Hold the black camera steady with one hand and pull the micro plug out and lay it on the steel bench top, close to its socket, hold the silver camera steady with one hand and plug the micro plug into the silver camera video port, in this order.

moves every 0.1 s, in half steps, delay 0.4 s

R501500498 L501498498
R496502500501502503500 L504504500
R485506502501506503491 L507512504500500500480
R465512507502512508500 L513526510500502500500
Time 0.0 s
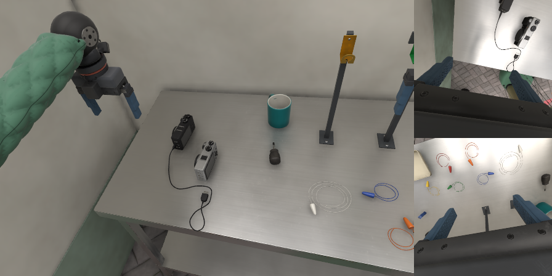C547 R596611349500600500403500525110e705577290 L425614379500600500597500475110e381586265

R443518513504518514488 L515542518500504500478
R427526517503526518500 L521560527500504500500
R411532521504532521491e460510537 L527576532502504501476
R403534526505534524500e454510538 L530584536502506501500
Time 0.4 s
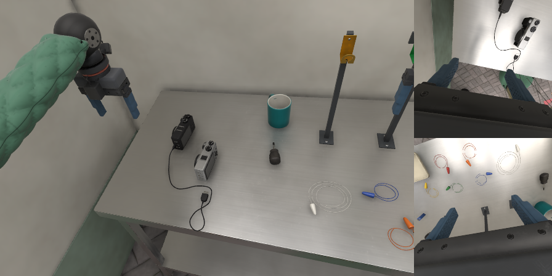C547 R592612350497600501404497529101e703577292 L426617380500600500597500475090e381586266

R402532528505534524491 L530584536501506498482
R401534530502534524500 L531584537501506498500
R399534529501534526491 L533584538502506501495
R403534531501532526500e452524539 L531584537502506501500
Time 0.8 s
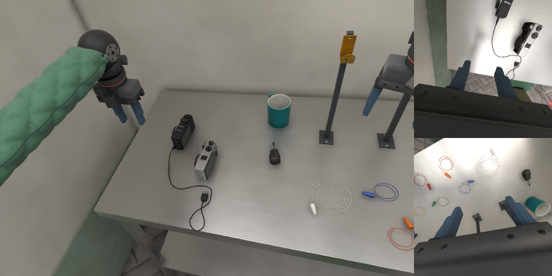C547 R575618355484599505414484548083e696580298 L431632387500600500596500471045e384585272

R402534532500532528491e447524538 L531584537503506499500
R401534534497532528500e444528539 L527576532
R402534535495532527491e444534539 L525564529501504498500
R403534538495532527500e443536538 L520548521
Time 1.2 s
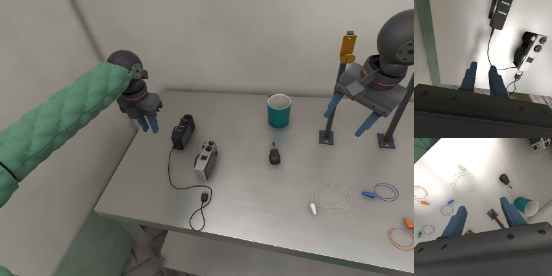C547 R554625362470595511431470566065e686585307 L437650395499600499594500467024e389582281

R404536541494530529491e441538537 L512532514502504501500
R404534541494530529500 L506516506502502501500
R406532542492530530496
R407532543492528530500
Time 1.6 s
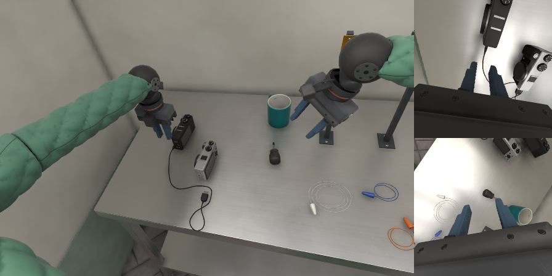C547 R534632369456588516454462581047e675591315 L442664402500600499593500464024e393581289

R408534545490526529497e433548530
R408532545489526531500e430546528
R407532547489526531497e428554527
R410532549487524530500e427558524
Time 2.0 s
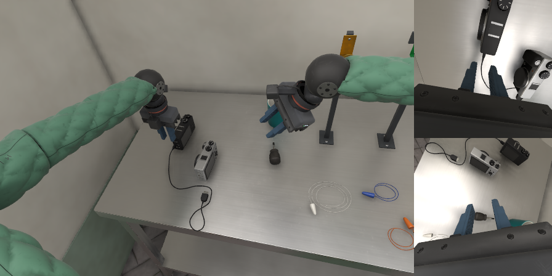C547 R514640379442579521480461590034e663600321 L443666403500600500593500464024e394581291

R409532551486524531500e421562523 L504498498
R413532553486522531500e422564519
R413534557486520531500e414568516
R418532560484520530500e414570512
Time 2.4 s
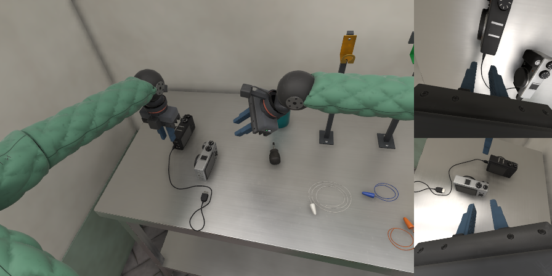C547 R494647389431568525504469595028e649610327 L443666403500600500593500464024e394581291

R417530562484520530500e404574508
R426526558485516529500e410570503
R434526552487514525500
R452518539491512520500 L501496498
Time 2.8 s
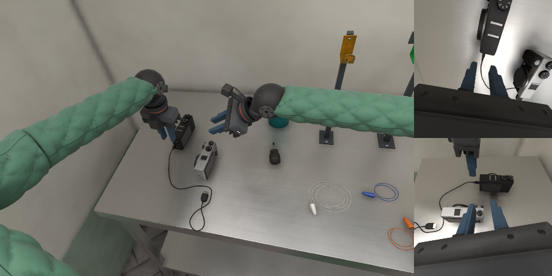C547 R476654401422556529523483596028e633624330 L443666403500600500593500464024e394581291

R466512526494510515500
R485504514
hold
R502498501
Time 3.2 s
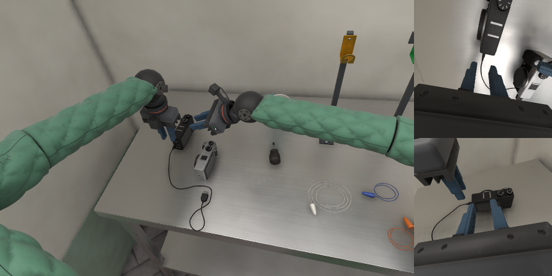C547 R462659411416545531534498594028e617636330 L443666403500600500593500464024e394581291

hold
hold
hold
R502498497
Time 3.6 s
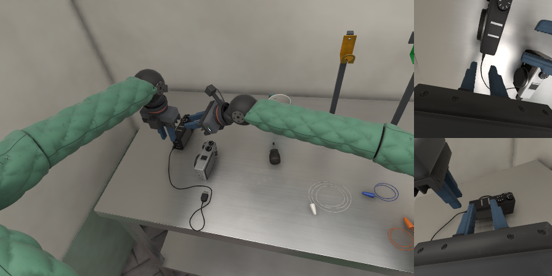C547 R460660413416542533536500593028e614638330 L443666403500600500593500464024e394581291

R503496495 L502496497
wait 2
L502498497
hold
R501498498
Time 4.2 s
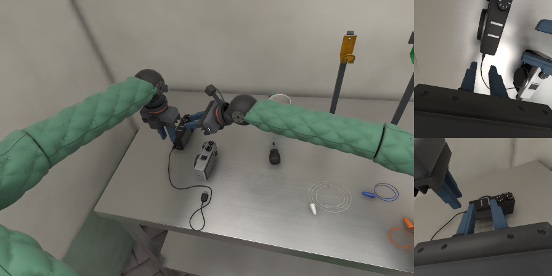C547 R460660413416542533536500593028e614638330 L443666402500600500593500464024e394581290

R492502502 L503504499
R483506506499500502500 L503512499500500500497
R468512511 L502522501
R461516514 L502532501
R461520514 L502534504
R470520512 L503532502
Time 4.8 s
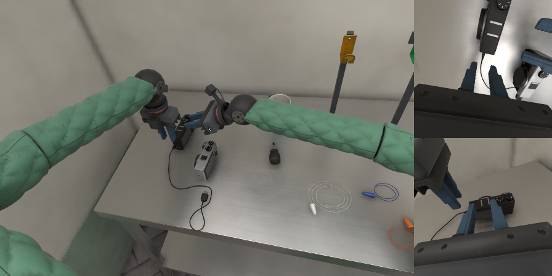C547 R458660414416542533536500593028e612639330 L443667403500600500593500464024e394581291

R481518505 L503528502
R493514500 L503524499
R501512498e490502497 L504518500
R502510497500500500494e489502498 L503516499
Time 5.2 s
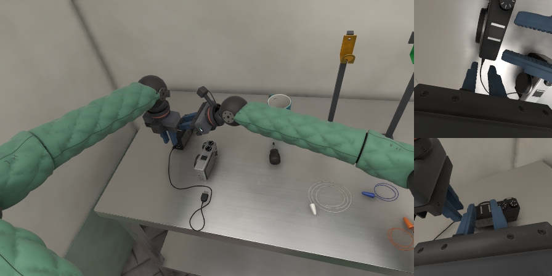C547 R450665418415542532536501593028e601644328 L443674404500600500593500464021e395582293

R502510497 L502512501
R499510497500500500489 L502506501
R501508498
R501510498
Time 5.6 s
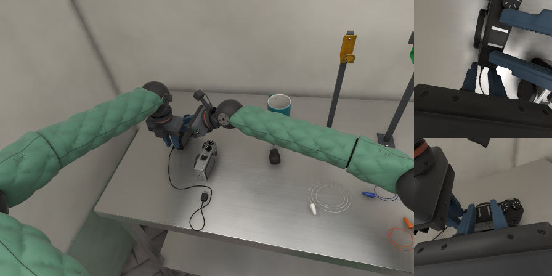C547 R449668418415542533536500593028e599645327 L444679404500600500593500464021e396583295

R501510498
hold
hold
R501514498 L499500497500500500492
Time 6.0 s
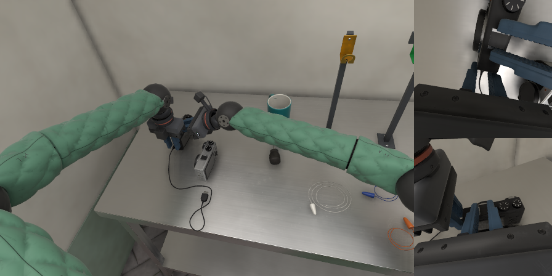C547 R449668418415541533536500593017e599646327 L444680404500600500593500464021e396584296

R501516498 L499500497500500500479
hold
hold
hold
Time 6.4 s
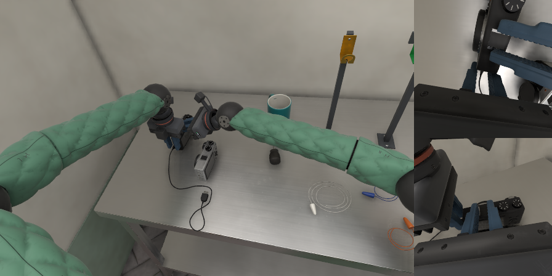C547 R449668418415541533536500593017e599647327 L444680404500600500593500464020e396584296

hold
L500498496
L499498495
R500516500 L497498489
L495498485500500500500
R501516498 L494498483
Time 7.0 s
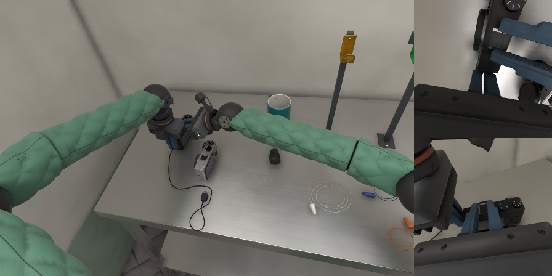C547 R449668418415540533536500593017e599647327 L444680404500600500593500464005e396584296

L496498484
L496500486
L497500489
R501516498 L497498489
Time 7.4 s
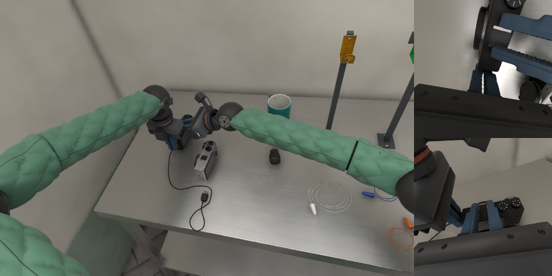C547 R449668418415540533536500593017e599647327 L443680403500600500593500464005e394585293

hold
L500498496
hold
hold
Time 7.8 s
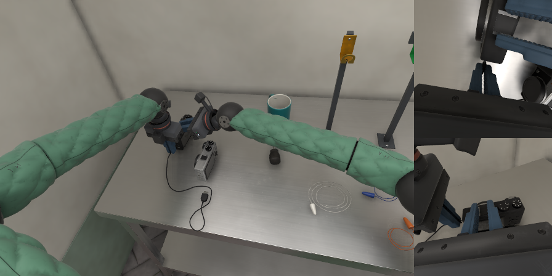C547 R449668418415540533536500593017e599647327 L442680400500600500593500464005e393586291

hold
hold
L498500499
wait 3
L501504498
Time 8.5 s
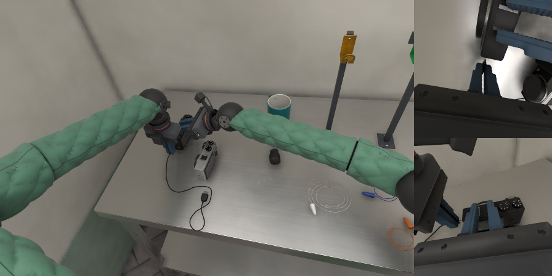C547 R449668418415540533536500593017e599647327 L442680400500600500593500464005e392586291

L502512497
L502520497
L501522498
L500518500
L501514498
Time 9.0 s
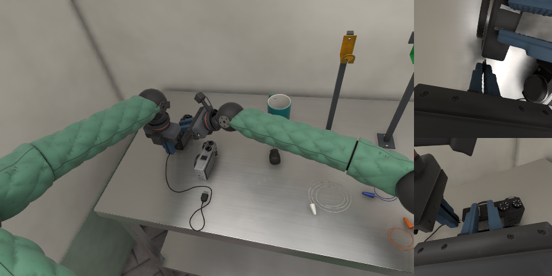C547 R449668418415540533536500593017e599647327 L441681399500600500593500464005e392587291

L501510498
L501506498
hold
L501500498500500500519
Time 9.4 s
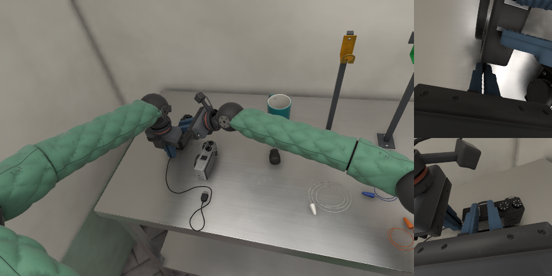C547 R449668418415540533536500593017e599647327 L441685399500600500593500464005e393588292

hold
hold
hold
hold
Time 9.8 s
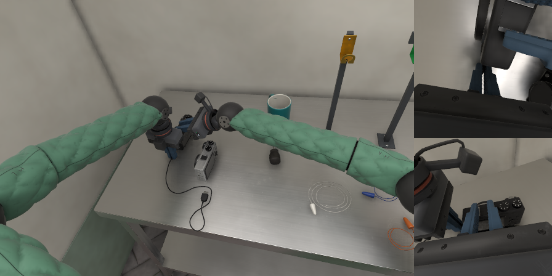C547 R449668418415540533536500593017e599647327 L442686399500600500593500464005e393588292

hold
hold
R501512498498500496506
R501508498 L501498498
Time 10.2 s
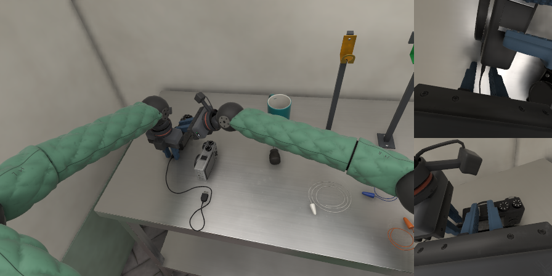C547 R449668418415540533536500593017e599647327 L442686399500600500593500464024e393588292

R501504498 L501492498
R501498498 L501486498
R508486495 L502478497503500499500
R514470492 L500470496508498498500
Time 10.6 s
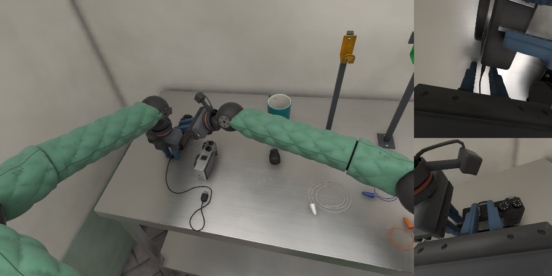C547 R449668418415541533536500593024e599647327 L441686399500600500593500464024e393588292

R524456486502498497500 L500462493512498495500
R530454481505494491504 L502464492514498496500
R537464477511488486500e533462508 L502476492511498497500
R535472472515480479510 L503484495508500498500
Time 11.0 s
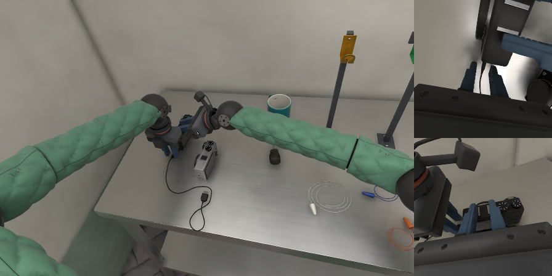C547 R451665417415542533536500593023e601644328 L441681399501600504593500464024e391588289

R533486471519474472500 L500492496504500498500
R527494467521468468506 L501496498
R526498469525466466500
R526498469523464465505
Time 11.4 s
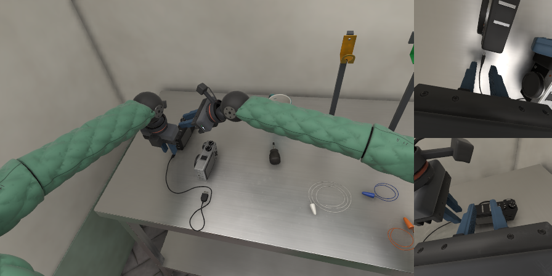C547 R457658414417548530528490595033e609636330 L442677398503599510594500465024e386592283

R526500469521462468500
R526500469520460470506
R526500469520458470500e484472500
R527500467517456471503e483468497
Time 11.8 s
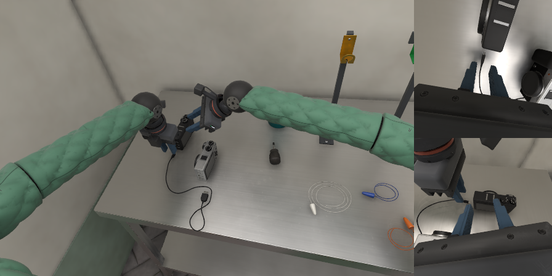C547 R462658408425563520501471596044e611631330 L441677398504599511594500465024e386593282

R527500467516456472500
R526500469515456474500
R524500468513454475500
R524500468512452477500
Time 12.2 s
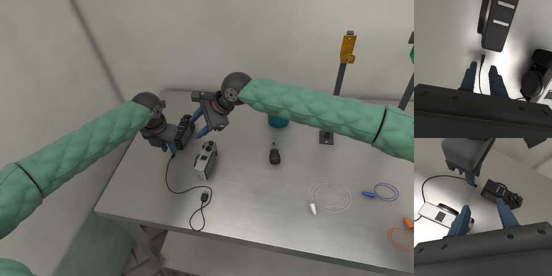C547 R467658401435576509467461586053e610625330 L441677398504599511594500465024e386593282

R523500469511452478500
R525500470508454479503
R522500471507458481500e467480497
R519500476504464486500e475482495
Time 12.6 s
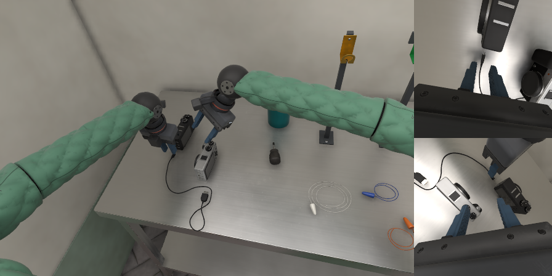C547 R472658394450587496431463562053e607622330 L441677398504599511594500465024e386593282

R513498482503474490500e476490497
R509500489501484494500e478498498
R504498493500490496500
R505500496
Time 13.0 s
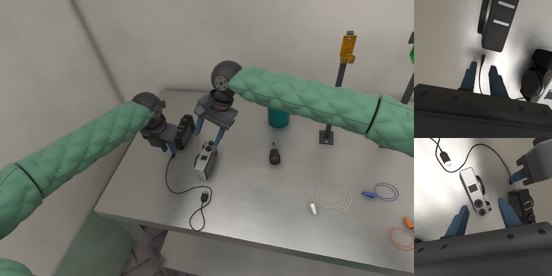C547 R476659390462592488414469540056e604618329 L441677398504599511594500465024e386593283

hold
hold
R501498498
hold
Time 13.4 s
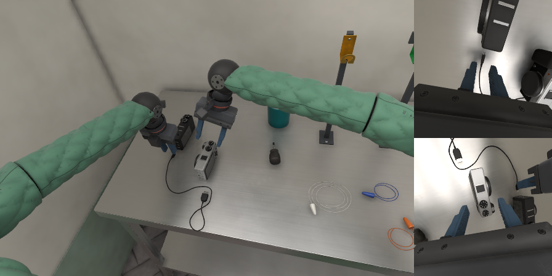C547 R477659389466593486410472532056e602618329 L441677398504599511594500465024e386592283

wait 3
R499506497 L501502498503500499500
R498514496 L501506498504500500496
R493528496502502501500 L502516501505500499500
R491538495502502501495 L502522504506502497500
R490542494 L502526504506502497500
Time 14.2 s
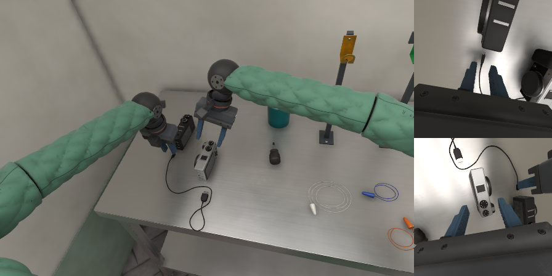C547 R477659389466593486410472533056e602618329 L441677398504599511594500465024e386593282

R488540493500500500490 L502522501505500499500
R491534492 L501518498
R492526493 L501514498
R494518494 L501510498
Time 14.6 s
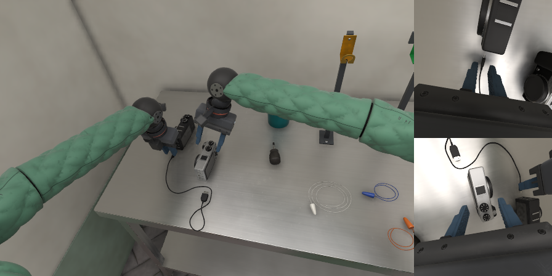C547 R475666388466593486410472533052e601622329 L442681399506599515593500464020e385596282

R496510495 L502506497
R499504497e488496500
hold
hold
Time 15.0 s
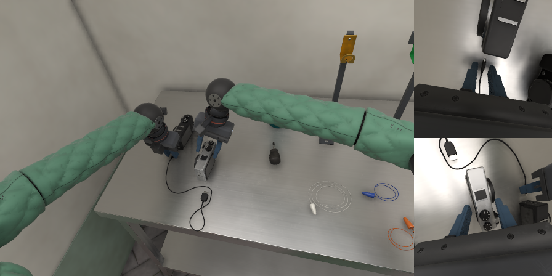C547 R473673387466593487410472533046e600626329 L442685399506598516594500465020e385597282

R502498497502500501460 L501498498
R501498498502500501460
R501498498500500500460
R499498497500500500463
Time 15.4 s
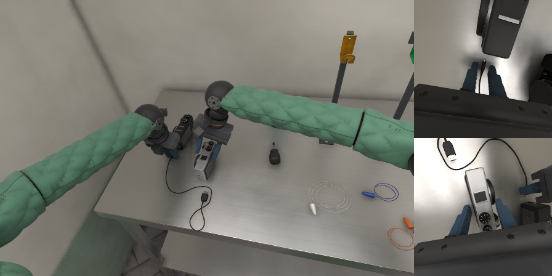C547 R473673387466593487410472533046e599625329 L442685399506598516594500465020e385597282

R499500497
hold
hold
hold
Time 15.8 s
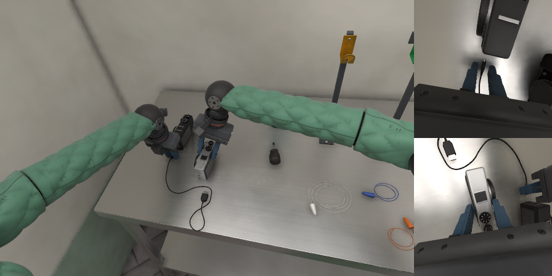C547 R473673387466593487410472533036e599625329 L442685399506598516594500465020e385597282

hold
L501500498500502500493
L501500498500502500480
L501500498
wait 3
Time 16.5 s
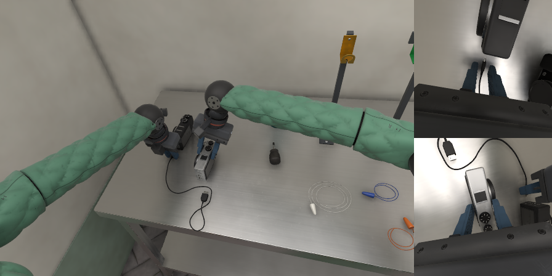C547 R473673387466593487410472533036e599625329 L442686399506599516593500464020e385597282

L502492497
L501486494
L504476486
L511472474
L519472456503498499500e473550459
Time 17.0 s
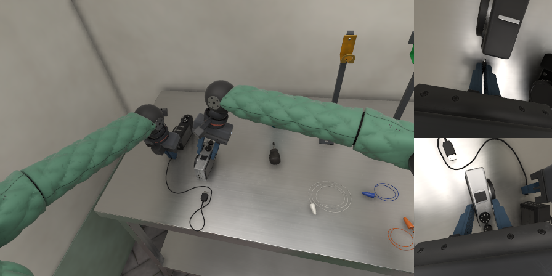C547 R473673387466593487410472533036e599625329 L442686399506599516593500464005e385597282

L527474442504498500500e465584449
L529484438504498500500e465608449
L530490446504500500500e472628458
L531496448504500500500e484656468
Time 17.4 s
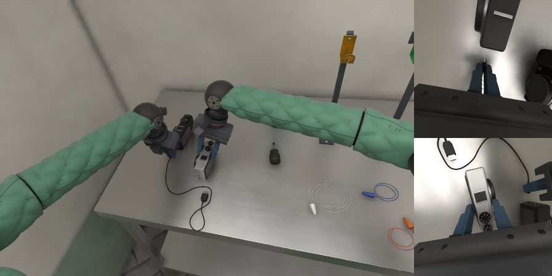C547 R473673387466593487410472533036e599625329 L443681396506598516593500464006e381601277

L530498450504498500500e494654471
L534494443505498499500e501642468
L534494434507498500500
L528496440
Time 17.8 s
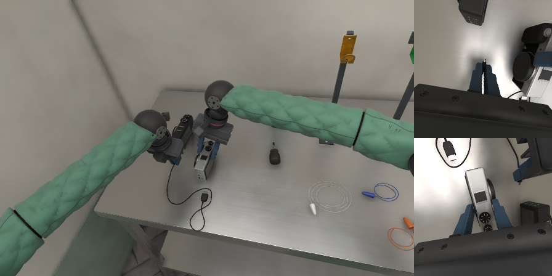C547 R473673387466593487410472533036e599625329 L449678383506598521594502465005e376627268

L522496459
R501502498500500500500 L512496479500500500500
hold
hold
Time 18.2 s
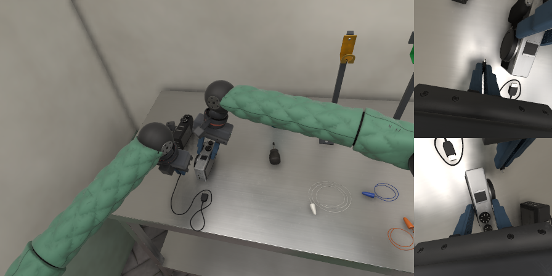C547 R473673387466593487410472533036e599625329 L455677372506597525594503466005e376652262

hold
hold
L501498498
L504498498
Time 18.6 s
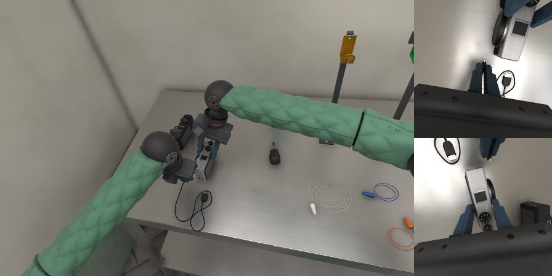C547 R473673387467593487410473533036e599625329 L457677369506597525594503466005e377654261

L506500497
L512502495502500501500
L520504493
L526506492
L528506491501500498500
L525506494
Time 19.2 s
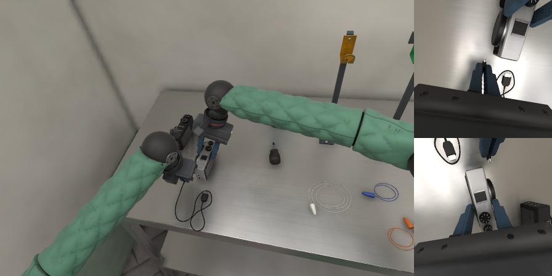C547 R473673387467593487410472533036e599625329 L458677368506596526594503466005e377653261

L521506496
L514504499
hold
hold
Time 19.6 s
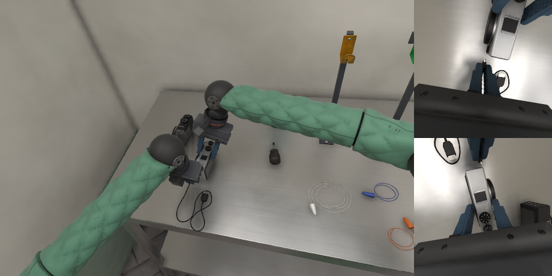C547 R473673387467593487410472533036e599625329 L462678367507596526594503466005e376651263

L502498501
L503498499502498501500
hold
hold
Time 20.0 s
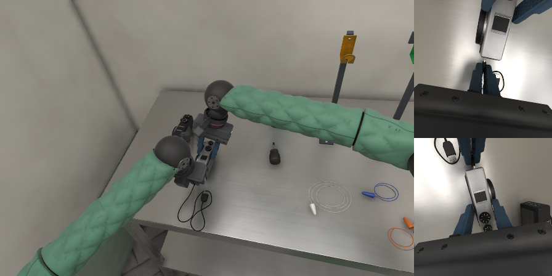C547 R473673387467593487410472533036e599625329 L464679367507596526594503466005e376649263

hold
hold
L502500501
L501498503
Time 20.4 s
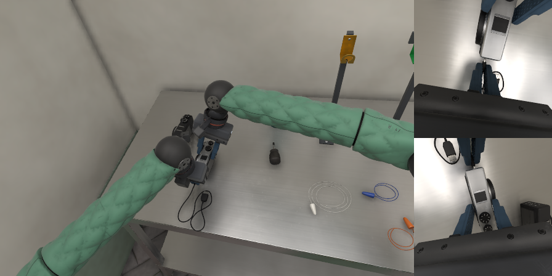C547 R473673387467593487410472533036e599625329 L465679367506596527594503467005e376648264

L502498504
L502498504
L504500505500500500500
R500502496 L503500506
L505498508
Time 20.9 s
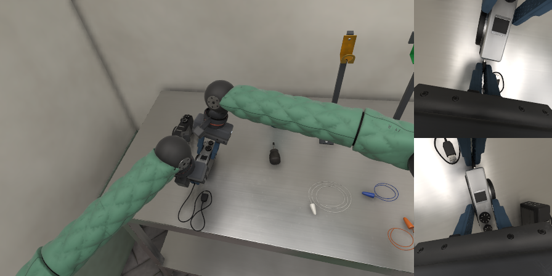C547 R473673387467593487410472533036e599625329 L465679368506596527594503467005e376647264

R500502493 L506498510
R498502492 L505500512
L505500512
R495502488 L506500513
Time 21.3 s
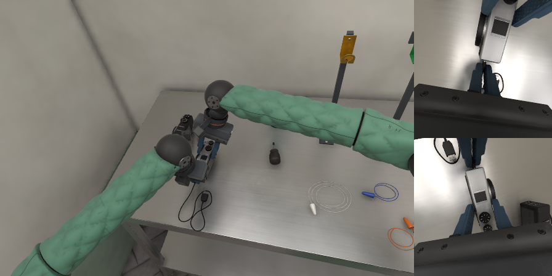C547 R473673387467593487410472534036e599625329 L465679368506596526594503467005e376644265

L506500513
L505500512
hold
R495504485
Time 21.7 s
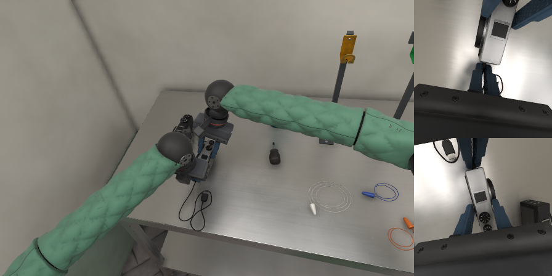C547 R473673388467594488410472534035e599625329 L465679370506597525594503467005e376638266

hold
hold
R495504488 L503500506
L502500504
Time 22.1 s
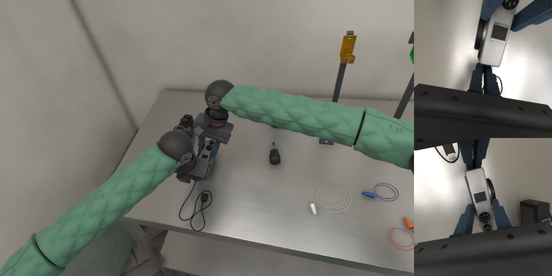C547 R473673388467594489410472534035e600624329 L466679370506597525594503467005e376636267

R496504491 L500500500
R498504492 L499500497
L499500495
R499504495 L499500495
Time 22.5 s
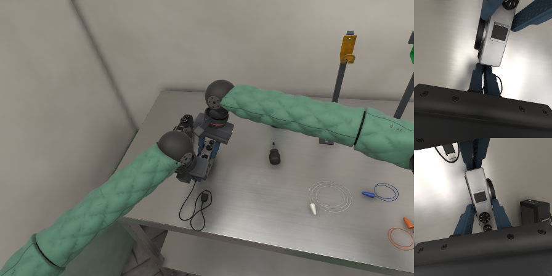C547 R473673388467594488410472534035e600625329 L466679370506596526594503467005e376637267

L500500496
hold
hold
hold
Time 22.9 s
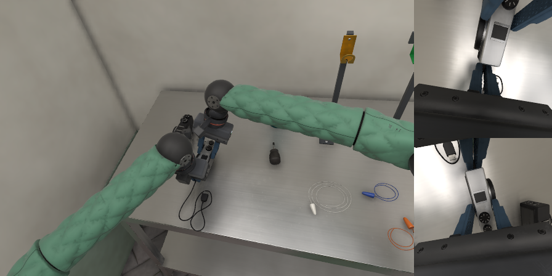C547 R473672387467593487410473533035e599625329 L465679369506596527594503467005e376643265

R501504498501500503521 L503500499500500500515
hold
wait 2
R504496498500500500500 L501496498
R505490499 L502490497
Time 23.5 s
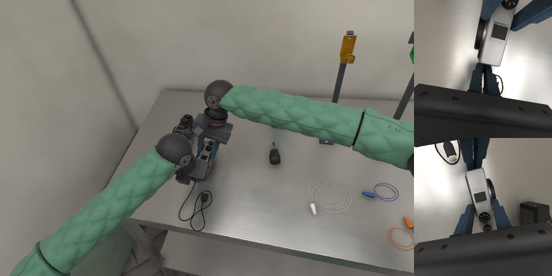C547 R473673387467593487410472533043e599625329 L465679369506596527594503467015e376643265

R507480500 L500482496
R512464503 L501462491
R517450503 L498442487
R517438503e504464498 L497424482
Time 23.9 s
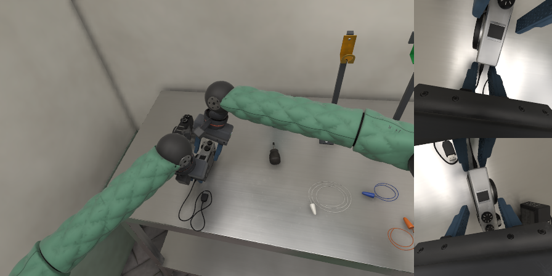C547 R473673387466593487410472533056e600625329 L465679369507596527594503467020e376643265

R512434503e498458496 L496420479
R507446500 L497436482
R505462499 L497456489
R503480499 L499478495
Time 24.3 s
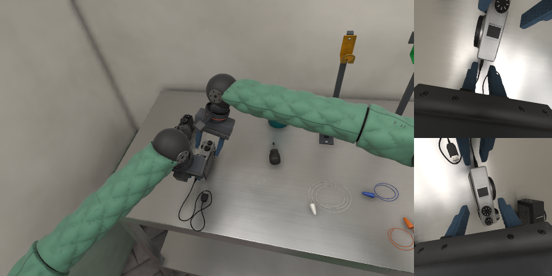C547 R476663388466593487410472533056e602620329 L464668367507596527594503467020e376644265

hold
R501498498
L501498498
R502498497
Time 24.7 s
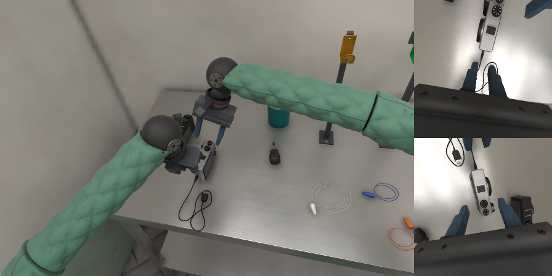C547 R477655388466593487410472533056e602615329 L464659365507596527594503467020e376643266

hold
hold
hold
hold
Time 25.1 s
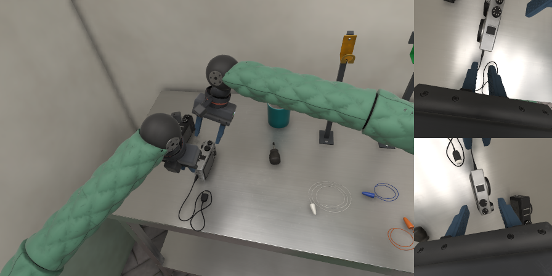C547 R477655389466593487410472533056e602615329 L463658365507596527594503467020e376643266

hold
hold
hold
hold
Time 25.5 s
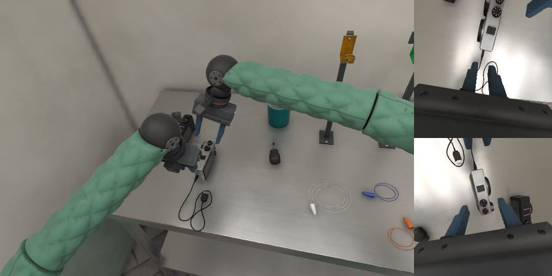C547 R477655389466593487410472533056e602615329 L463658365507596527594503467020e376643266

done
